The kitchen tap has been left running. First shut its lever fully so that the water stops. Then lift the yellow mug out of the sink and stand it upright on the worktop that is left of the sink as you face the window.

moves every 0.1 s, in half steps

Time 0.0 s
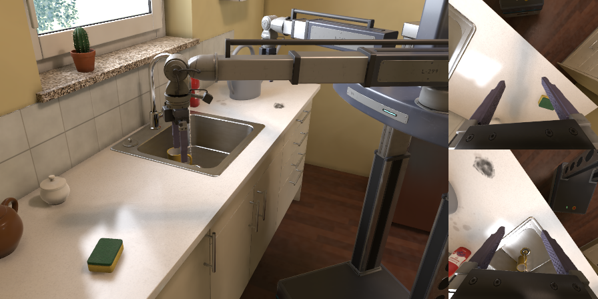C528 R549623676500600500534500406080e565560656 L469623486500600500534500406080e494560488

R500498498500500500460 L500498498
R484498494500502504460 L507498495500500504500
R459496490497504510460 L517498488497500510500
R429496485494506518500 L530496477494502516500
R406494479492508521460 L539494472492502521500
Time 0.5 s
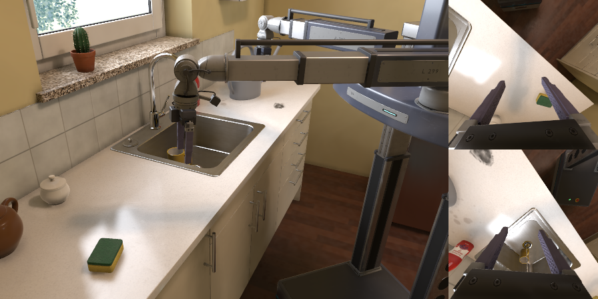C528 R539623674492600497531500405062e562560656 L473623484492600497533500406080e500560487

R392490475491510525460 L543492468491502525500
R388488477493512527460 L546488466491502527500
R388484477493512527460 L546486466491502525500
R390482477493510527460 L544484466491502525500
R390480477493510527500 L543480468491502525500
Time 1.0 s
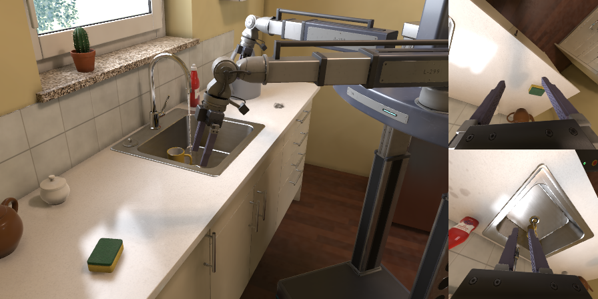C528 R514621669472596493523500403022e549560655 L483620477472596491532500405080e525560485

R390476477495510528500 L543478468491502527500
R390474479495512528500 L546476466491502525500
R392472479495512528500 L546472466491502525500
R392470477495510528500 L545470468491502525500
R392466479497510528500 L543468468491502525500
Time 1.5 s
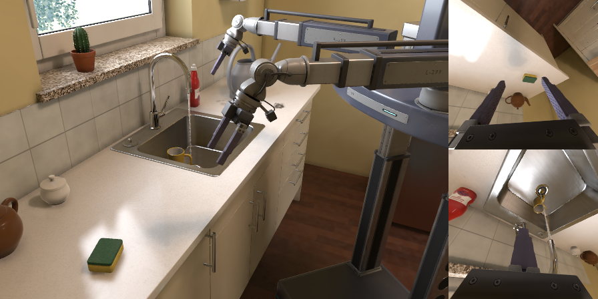C528 R483614663448585493513500401000e536560652 L495614468450585484530500405080e549560482

R392464479497510528500 L543466468491502525500
R393462480497510526500 L545462468491502527500
R393460480497510526500 L546460466491502527500
R397460480499510526500 L545460468493502525500
R407462483500510524500 L541462472494502523500
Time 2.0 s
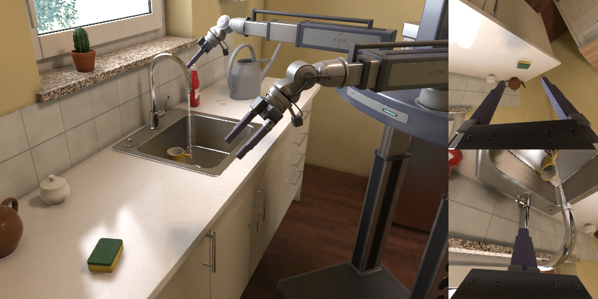C528 R456605659430572497504500400000e522560647 L506604460432570480528500404080e571560479

R423466484500508520500 L535466475494502520500
R449476491501506514500 L522476484497500514500
R478486496 L511488491
R496494498500500504500 L502496496500500502500
hold
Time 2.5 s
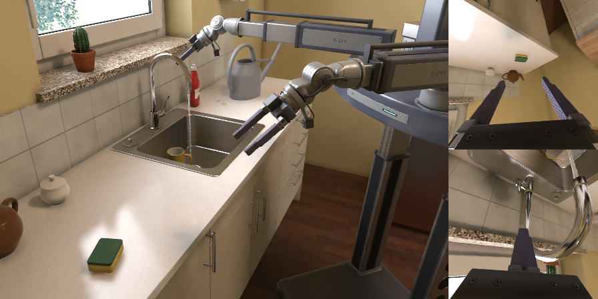C528 R447602657425566500500500400000e516560644 L510601458426564479527500404080e580560478

hold
hold
hold
hold
R502496498
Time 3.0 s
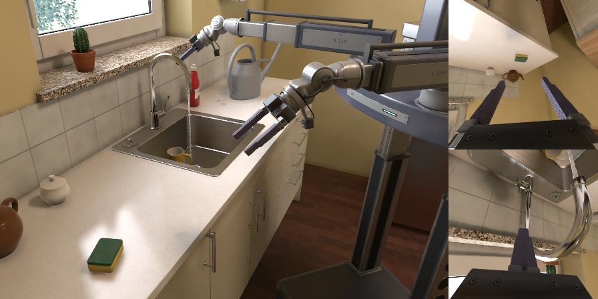C528 R447602657424565499501500400000e516560644 L510601458426564479527500404080e580560478

hold
hold
R500498498
hold
hold
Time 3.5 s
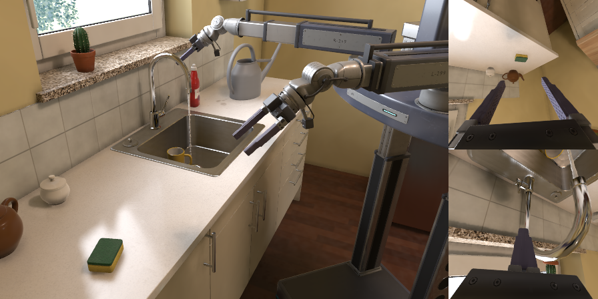C528 R447602657424565500501500400000e516560644 L510601458426564479527500404080e580560478

R500504498e500506500 L502506498e500506500
R500516498e500518500 L502516498e500518500
R500530498e500530500 L500530498e500530500
R500540498e500540500 L500542498e498540500
R502550498e498546500 L500552498e496546500
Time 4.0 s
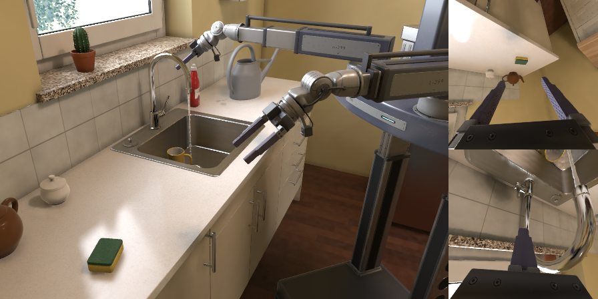C528 R447607657424566499501500400000e516566644 L510606458426564479527500404080e580566478

R502560498e494548501 L500560498e492548499
R500560498e494548501 L500560498e494548499
R500554500e496548500 L500554498e498548500
R500552500e498548500 L502554498e500548500
R502550500e500548500 L502552498e500548500
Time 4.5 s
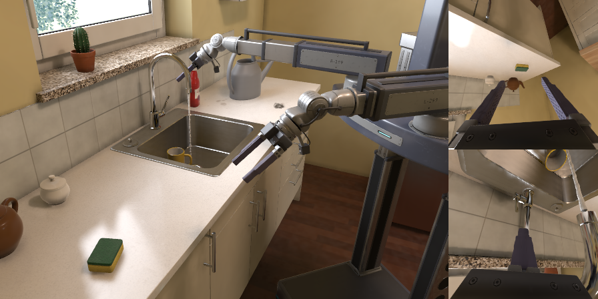C528 R447621657426567500501500400000e515578644 L510620458427566479527500404080e579578477

R500550498e500548500 L502550500e500548500
R500552498e500548500 L500552500e498548502
R500554498e498548500 L500554498e498548500
R502552498e498548500 L500554498e498548500
R502550498e500548500 L500552498e500548500
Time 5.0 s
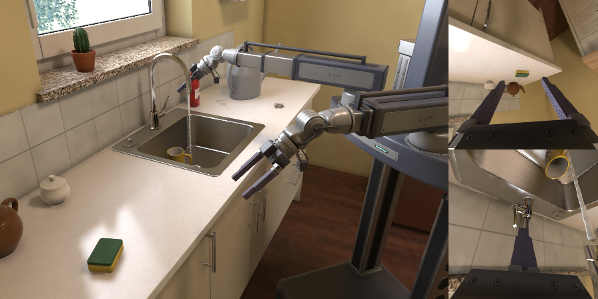C528 R447633657426567499501500400000e515591644 L510632458427566479527500404080e579591477

R502550500e500548500 L500550500e500548500
R500550500e498548500 L500552498e500548500
R500548498e500548500 L502548498e502548500
R500540498e504548498 L502540498e506548503
R500526498e504534500 L502526500e506534503
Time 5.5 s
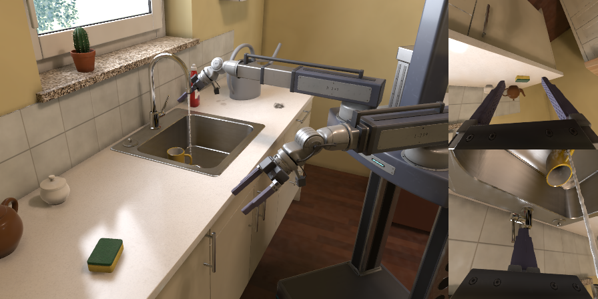C528 R447646657425566500501500400000e516603644 L510645458426564479527500404080e580603477

L500512500
L500500498
hold
hold
hold
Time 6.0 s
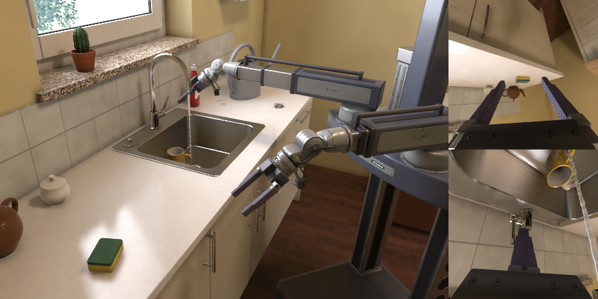C528 R447646657424565499501500400000e516605644 L510645458426564479527500404080e580605478

R483500508
R466502517500500498500
R455504524
R455502524500500498500
R460498520500500500500
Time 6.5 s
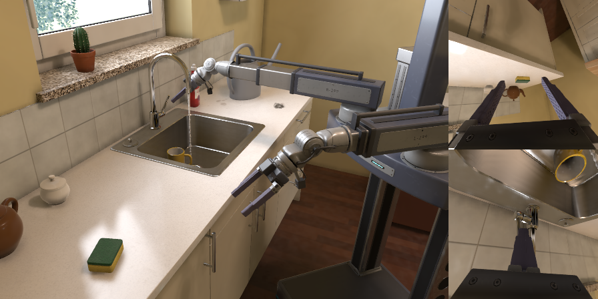C528 R439647662425567499501500400000e508605649 L510645458426564479527500404080e580605478

R462492516500500504500
R462488516499500506500
R460486516501500508500
R460490516
R462492514502502504500
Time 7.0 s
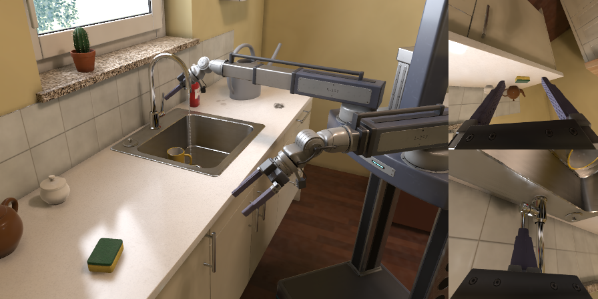C528 R431645666423564499501500400000e501605653 L510645458426564479527500404080e580605478

R469494511
R475496508500500502500
R479496506
R477496506
hold
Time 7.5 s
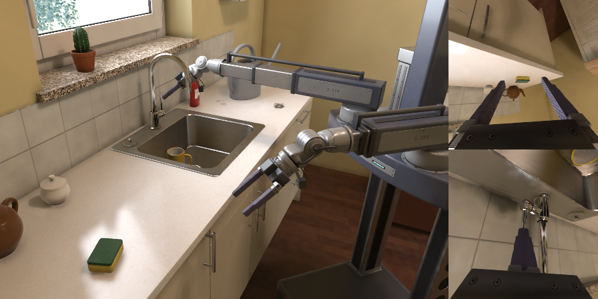C528 R429645667423564499501500400000e498605655 L510645458426564479527500404080e580605478

hold
R475496508
R473496509
R469496511
R496502500500500500500
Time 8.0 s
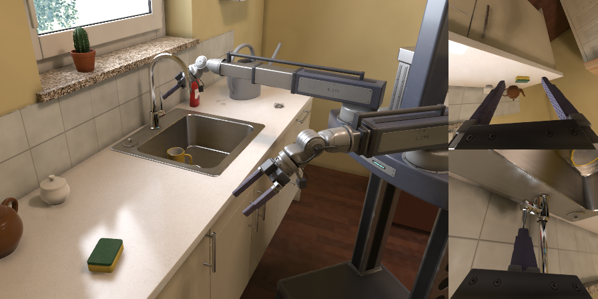C528 R429645667423564498502500400000e497605655 L511645457426564479527500404080e580605478

R494500499500502502500
hold
hold
hold
hold
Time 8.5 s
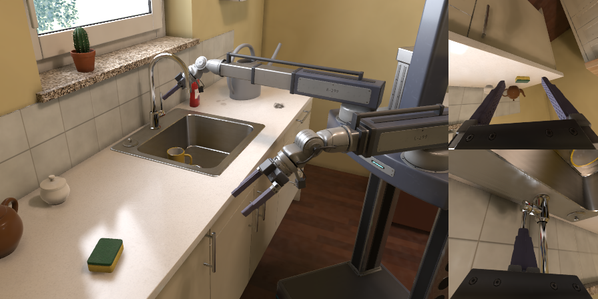C528 R429646667424565498501499400000e498605655 L510645458426564479527500404080e580605478

R496492498502502504500
R513490489
R538492478502502504540
R569494469500504502540
R588496466500508500540
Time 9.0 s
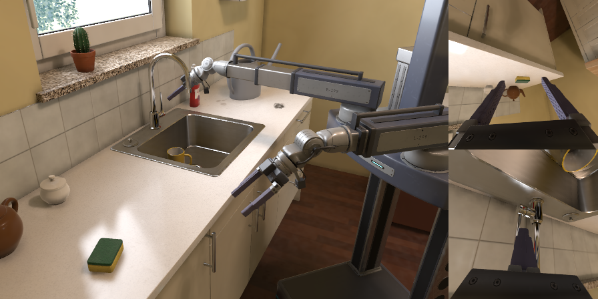C528 R437645663422563501499500400000e505605650 L510645458426564479527500404080e580605478

R596498465500514500540
R596498465500520500540
R592498463500524500538
R585500458500526498500
R562502444500530498500
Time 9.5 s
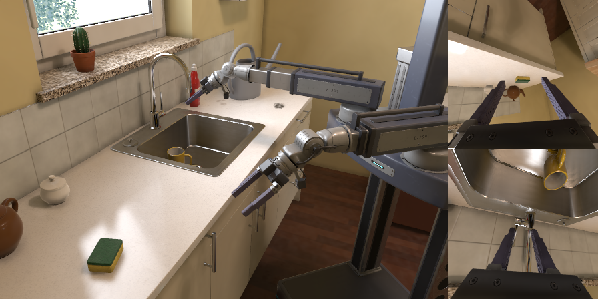C528 R460645653424564515480500402040e528605634 L510645458426564479527500404080e580605478

R533502431500534498500
R504504420500534496500
R482504416498532496500
R466504416498532498500
R456502419498532498500
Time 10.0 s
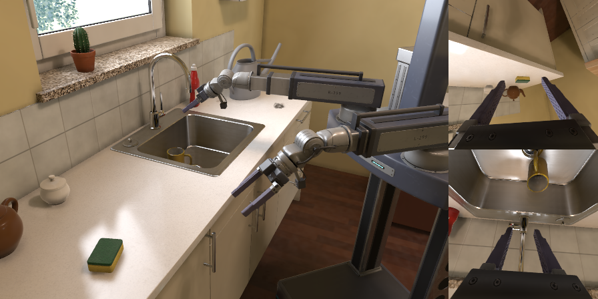C528 R458646633433566535453500412047e526605607 L510645458426564479527500404080e580605478

R445502424498532498500
R438502436498532498500
R429500467498532500500
R422500498498530500500
R430500519500522500500
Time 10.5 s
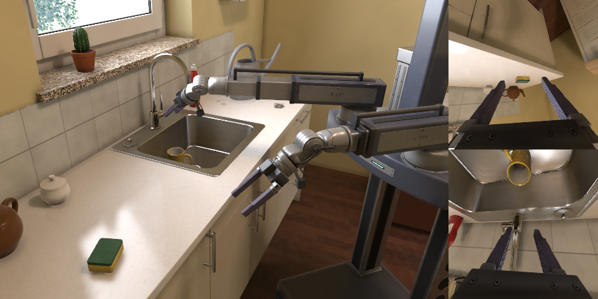C528 R441647624446567551432500427047e502605590 L510645458426564479527500404080e580605478

R445498527500516500500
R470498519
hold
R500498500500500500500
hold
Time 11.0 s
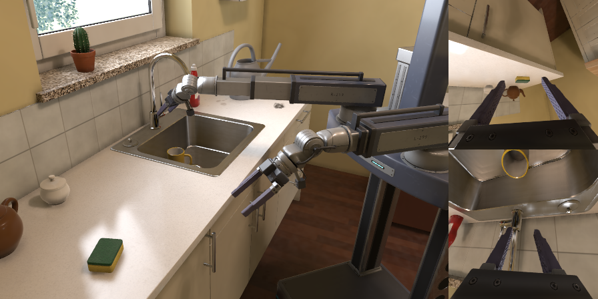C528 R435647627449567554428500431047e492605591 L510645458426564479527500404080e580605477

hold
R502500500 L500502500
R502508500e500512500 L500510500e500512500
R500522500e500524500 L500522500e500524500
R500536498e498536500 L502536498e500536500
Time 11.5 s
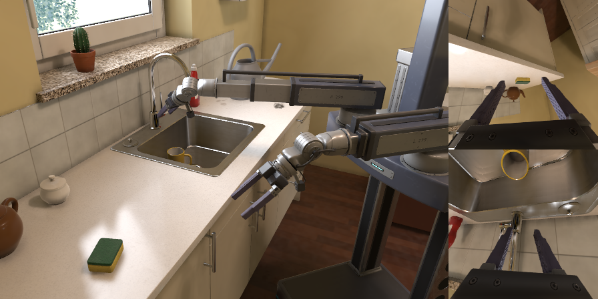C528 R435650627448567554428500431047e492607591 L510649458426564479527500404080e580607478

R500548498e498544502 L502548498e498544500
R502556498e496548504 L500558498e494548497
R500558500e496548504 L500560500e492548499
R500554500e498548502 L500554500e496548500
R500552500e498546502 L502552500e498546500
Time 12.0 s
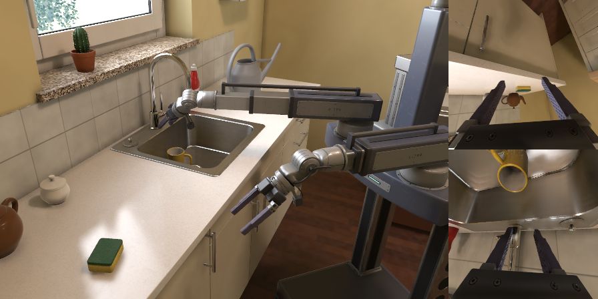C528 R435664627449568553428500431047e492619591 L510662458427566479527500404080e579619477

R502550500e500548500 L502552500e500548500
R502552500e500548500 L502554500e498548500
R502552498e498548500 L500554500e498548500
R500552498e498548500 L500554498e498548500
R500550498e498548500 L500552498e498548500
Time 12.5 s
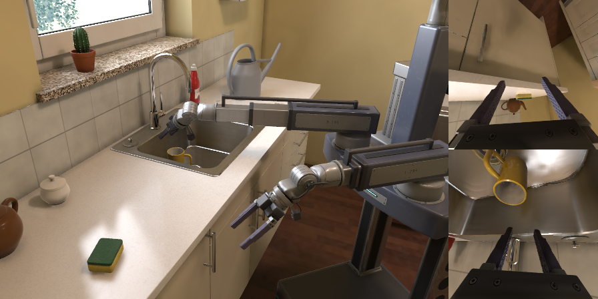C528 R435676627449568553428500431047e492632591 L510675458428566480527500404080e579632477

R500550500e498548500 L500550498e500548500
R502552500e500548500 L502552500e500548500
R500548500e500548500 L502548500e502548500
R500538500e504548496 L500538500e506548503
R500524498e504532496 L500526500e504532500
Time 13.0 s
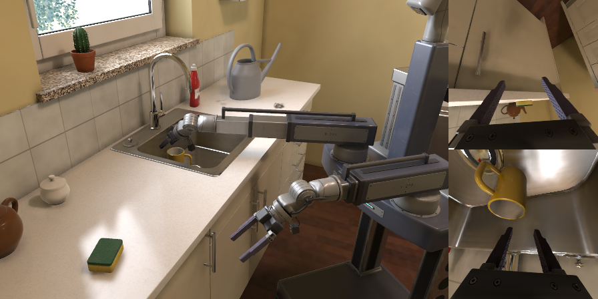C528 R435687627449567553428500431047e492644591 L510685458427565479527500404080e579644477

hold
hold
R502496500
R502504500e500506500 L500504498e500506500
R502518500e500520500 L500518498e500520500
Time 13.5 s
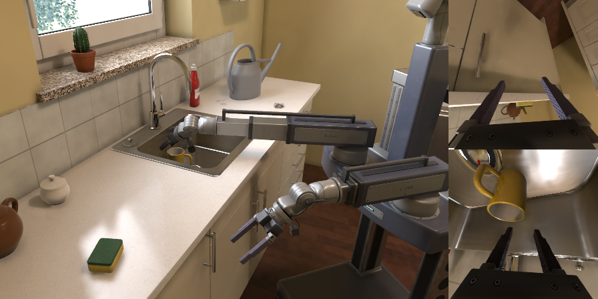C528 R435689627448567554428500431047e492646591 L510687458426564479527500404080e580646478

R500536500e498536500 L500536500e500536500
R500548500e498546502 L502548500e498546500
R500550500e498548502 L502550500e498548500
R500542500e500544500 L502544498e500544500
R500526500e500528498 L500526500e500528500
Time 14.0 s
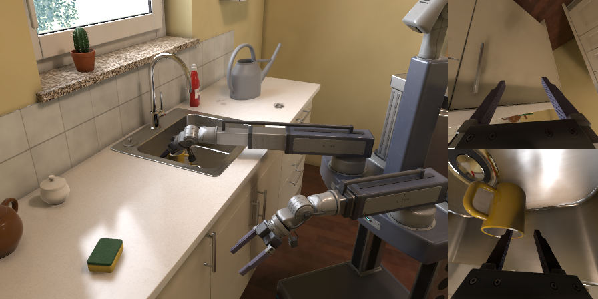C528 R435700627448567554428500431047e492657591 L510698458426564479527500404080e580657478

hold
L500498500
R502496498
hold
hold
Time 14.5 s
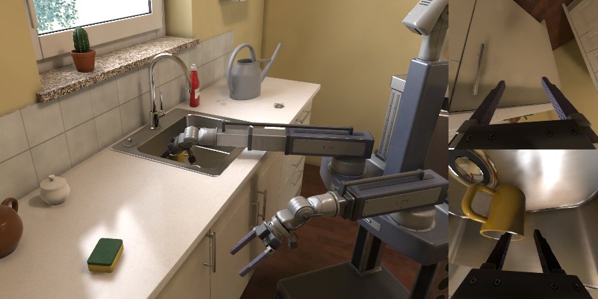C528 R435700627448567554428500431047e492658591 L510699458426564479527500404080e580658478

R504498502
R508498505500500500460
R508498503500500500460
R504498500500500500460
hold
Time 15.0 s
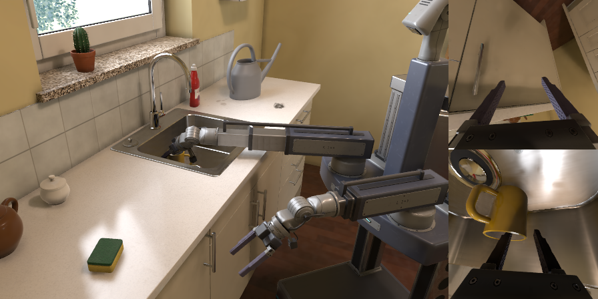C528 R436700627449567554428500431046e493658591 L510699458426564479527500404080e580658478

hold
R500496500500500500463
hold
hold
hold
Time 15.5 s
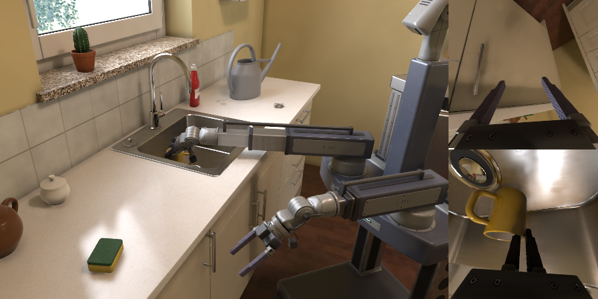C528 R436700628448567554428500431009e493658591 L510699458426564479527500404080e580658478

R500498498
hold
hold
R500496498 L500496500
R500488498e500490500 L500490500e500490500
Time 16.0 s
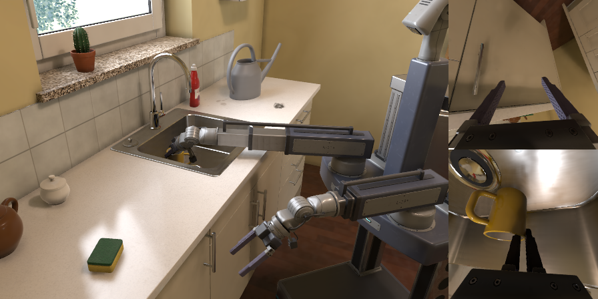C528 R436700627449567554428500431009e493658591 L510699458426564479527500404080e580658478

R500476500e500478500 L502478498e500478500
R502462500e500466500 L502464498e500466500
R502450500e502458498 L502452498e502458500
R502440498e505452494 L500442500e504452502
R502434498e505452494 L500438500e506452503
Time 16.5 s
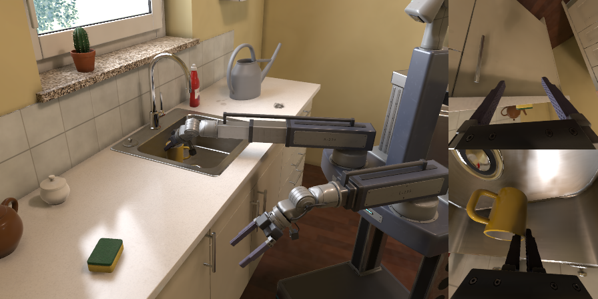C528 R436690627448566554428500431009e493650591 L510688458426564479527500404080e580650478

R502436498e505452494 L502440500e504452502
R502440500e502452498 L502442500e504452500
R502442500e500452498 L502444500e502452500
R502440500e500452498 L500442498e502452500
R502442500e500452498 L500444498e500452500
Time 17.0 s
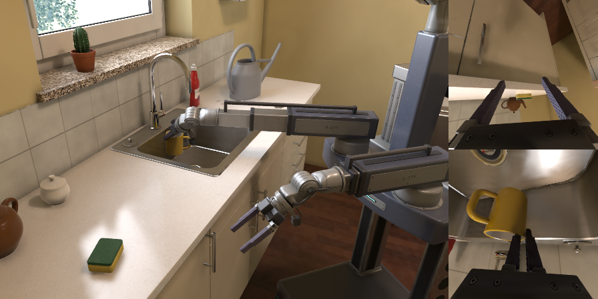C528 R436677627447565555428500431009e494637591 L510675458425563479527500404080e581637478

R500442500e500452498 L500446498e500452500
R500442500e500452498 L502444500e502452500
R502442498e500452498 L502446500e502452500
R502442498e502452498 L502444500e502452500
R502444498e500452498 L500446498e500452500
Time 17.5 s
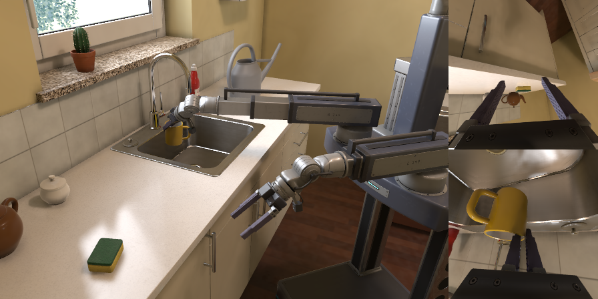C528 R436665627447565555428500431009e494625591 L510663458425563479527500404080e580625478

R502444500498500496500e500452498 L500444498e500452500
R502442500e500452498 L502446498e500452500
R502444500e500452500 L502446500e502452500
R500450498e498452502 L502452500e498452500
R502460498e496458504 L500462500e494458499
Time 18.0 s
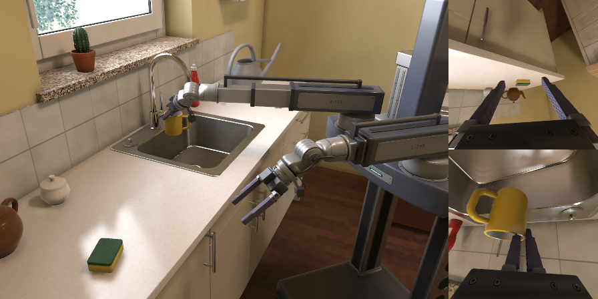C528 R436653627448566554428500431009e494612591 L510651458426564479527500404080e580612478

R502474498e498472502 L500474498e496472500
R502488500
hold
L502500500
hold
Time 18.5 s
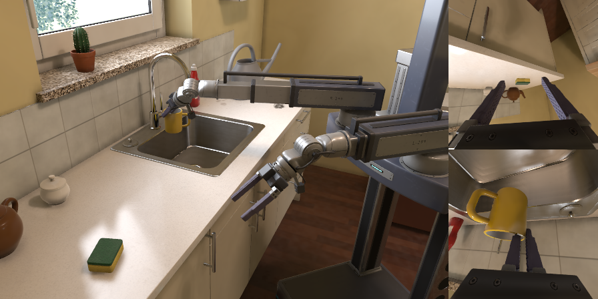C528 R436651628449567554428500431009e493609591 L510649458426564479527500404080e580609477

hold
R501496494
R502496476500494500500
R503496452500486500500
R504496422500478500500
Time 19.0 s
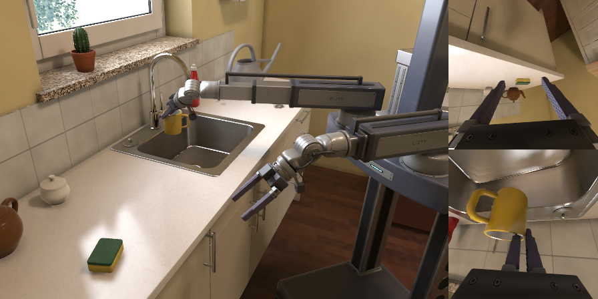C528 R436651623446567552431500428009e495609589 L510649458426564479527500404080e580609478

R504496398500470500500
R503496386500466500500
R505498386500466498500
R505498386500468498500
R505496386500468500500
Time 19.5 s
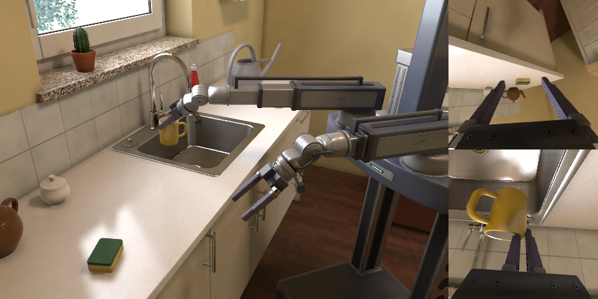C528 R437651593433567533455500411009e503609575 L510649458426564479527500404080e580609478

R505496386500466500500
R505496384500466498500
R505498384500466498500
R505498384500466500500
R507496386500466500500
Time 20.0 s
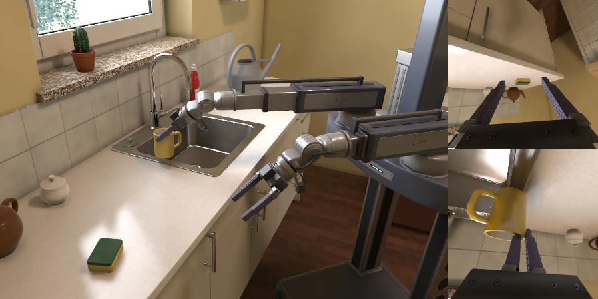C528 R438651564426567513483500401009e508609561 L510649458426564479527500404080e580609478

R507496386500466500500
R507498384500466498500
R507498384500466498500
R507496386502468500500
R507496390500468500500
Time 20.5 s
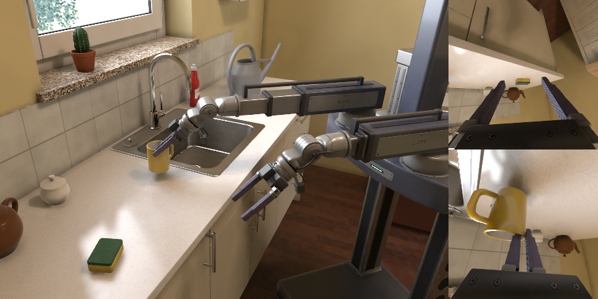C528 R439651538426567493509500400009e510609549 L510649458426564479527500404080e580609478

R507496408500474500500
R506496434500480500500
R506496464
hold
hold
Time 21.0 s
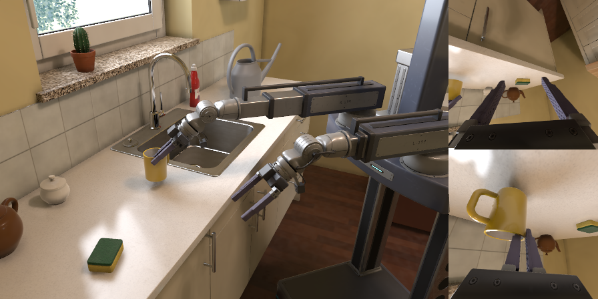C528 R440650523427566482523500403009e510609542 L510649458426564479527500404080e580609478

hold
R500498500
hold
R502500500502498500500 L500500500
hold
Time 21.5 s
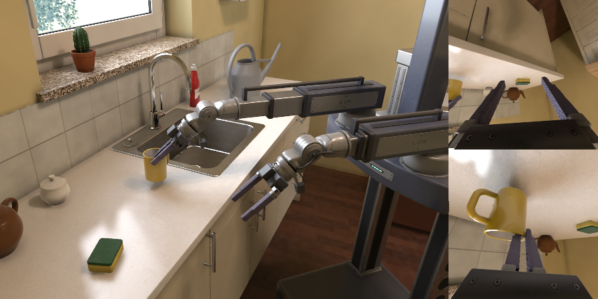C528 R440651523428567482524500403009e509609542 L510649457426564479527500404080e580609478

R502500502 L502502500
R500502500 L502504500
R500504500 L502506500
R502504500 L500504500
R502504500 L500504500
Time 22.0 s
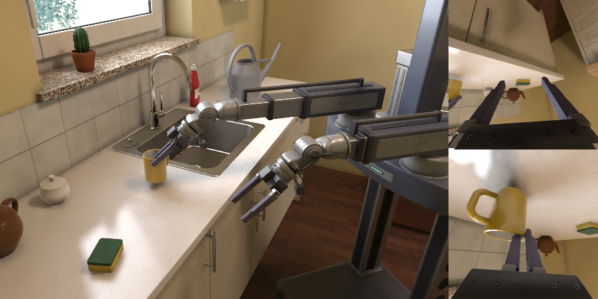C528 R440652523428567482524500403009e509610542 L510650457426564479527500404080e580610478

R502504500 L502506500
R502506500 L502508500
R502506500 L502508500
R502508500 L500508500
R500508500 L500508500
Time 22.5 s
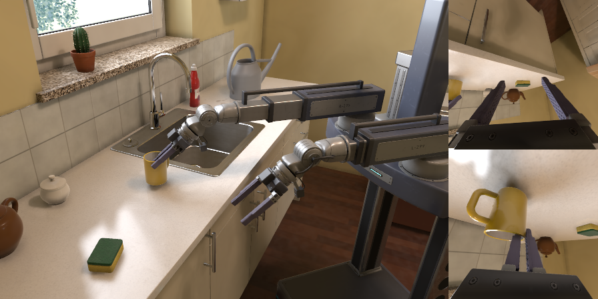C528 R440654523428567482524500403009e509612542 L510653458426564479527500404080e580612478

R500508500 L502508500
R502508500 L502510500
R502508502 L502510500
R502508502 L500510500
R502508500 L500510500
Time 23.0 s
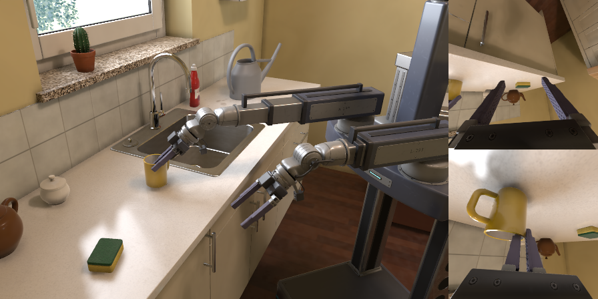C528 R440657523428567482524500403009e509615542 L510655458426564479527500404080e580615478

R502508500 L502510500
R502508500 L502510500
R500496502e500496504 L500496500e500496500
hold
hold
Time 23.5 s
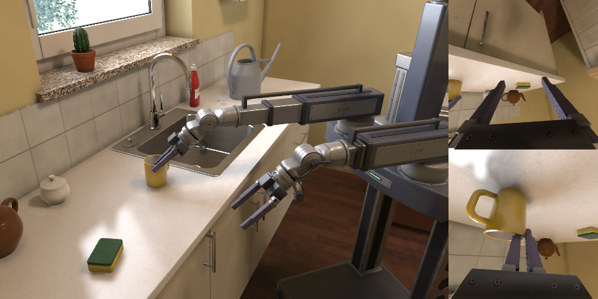C528 R440658523428567482524500403009e509616542 L510656458426564479527500404080e580616477

hold
R502496500
L500498500
R502498500
R502500500500500498529
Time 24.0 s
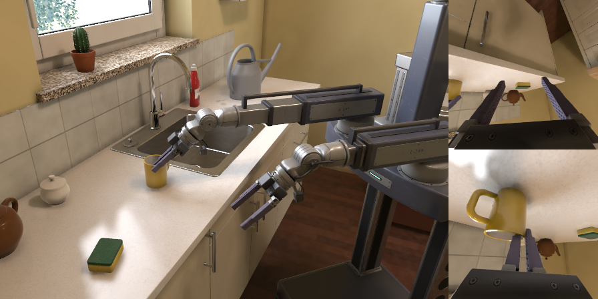C528 R440658523428567482524500403009e509616542 L510656457426564479527500404080e580616477

hold
hold
hold
hold
hold
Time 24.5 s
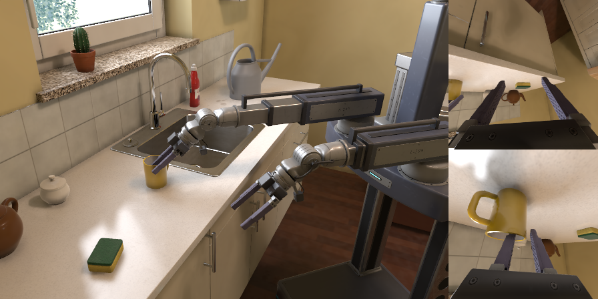C528 R440658523428567482524500403035e509616542 L510656457426564479527500404080e580616477

hold
hold
R504492500500500504500
R512478503497500512500
R523460506494500522500
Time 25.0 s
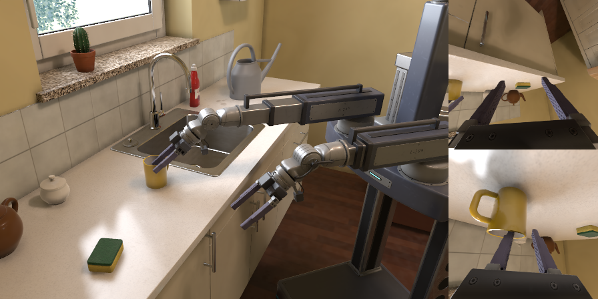C528 R441656523426565482524500403038e511616542 L510656457426564479527500404080e580616477

R531446509493500529500
R547442511493500529500
R567450515493500525500
R584464520496500518500
R596480525
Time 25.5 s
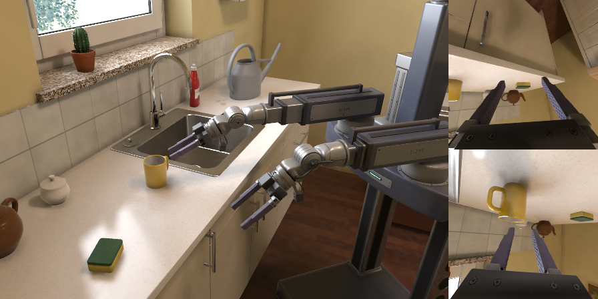C528 R457644527414546479524501403038e532616548 L510656457426564479527500404080e580616477

R594492525
R582498520
R557500514
R529500507
hold
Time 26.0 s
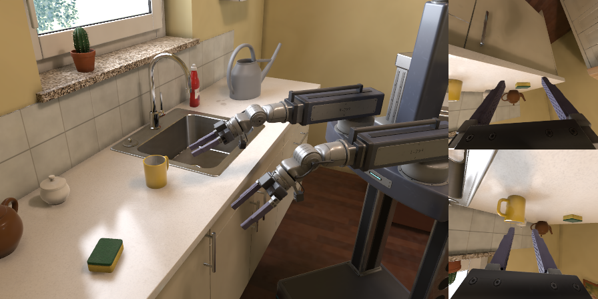C528 R472644531413545479524501403038e550616553 L510656457426564479527500404080e580616477

hold
hold
hold
R500498500
hold
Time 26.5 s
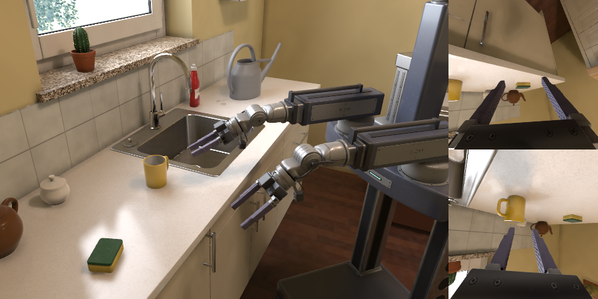C528 R472644531414546479524501403038e550616553 L510656458426564479527500404080e580616477

R498498502
hold
hold
hold
hold
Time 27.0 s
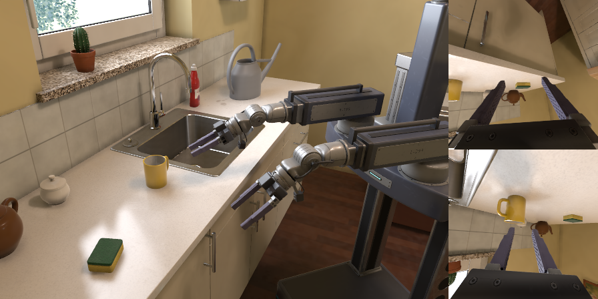C528 R472644531414545479524501403038e550616553 L510656458426564479527500404080e580616477

hold
hold
hold
hold
hold
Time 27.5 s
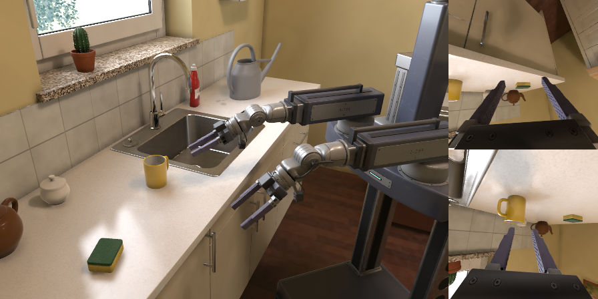C528 R472644531414545479524501403038e550616553 L510656457426564479527500404080e580616477

hold
hold
hold
hold
hold
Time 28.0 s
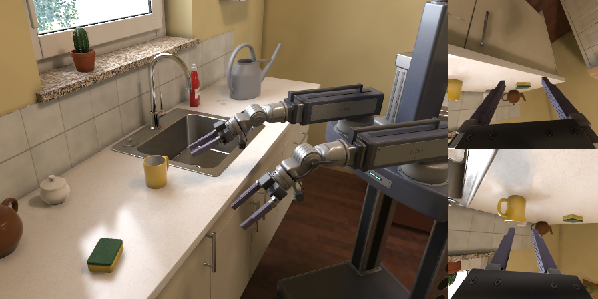C528 R472644531414545479524501403038e550616553 L510656457426564479527500404080e580616477

done
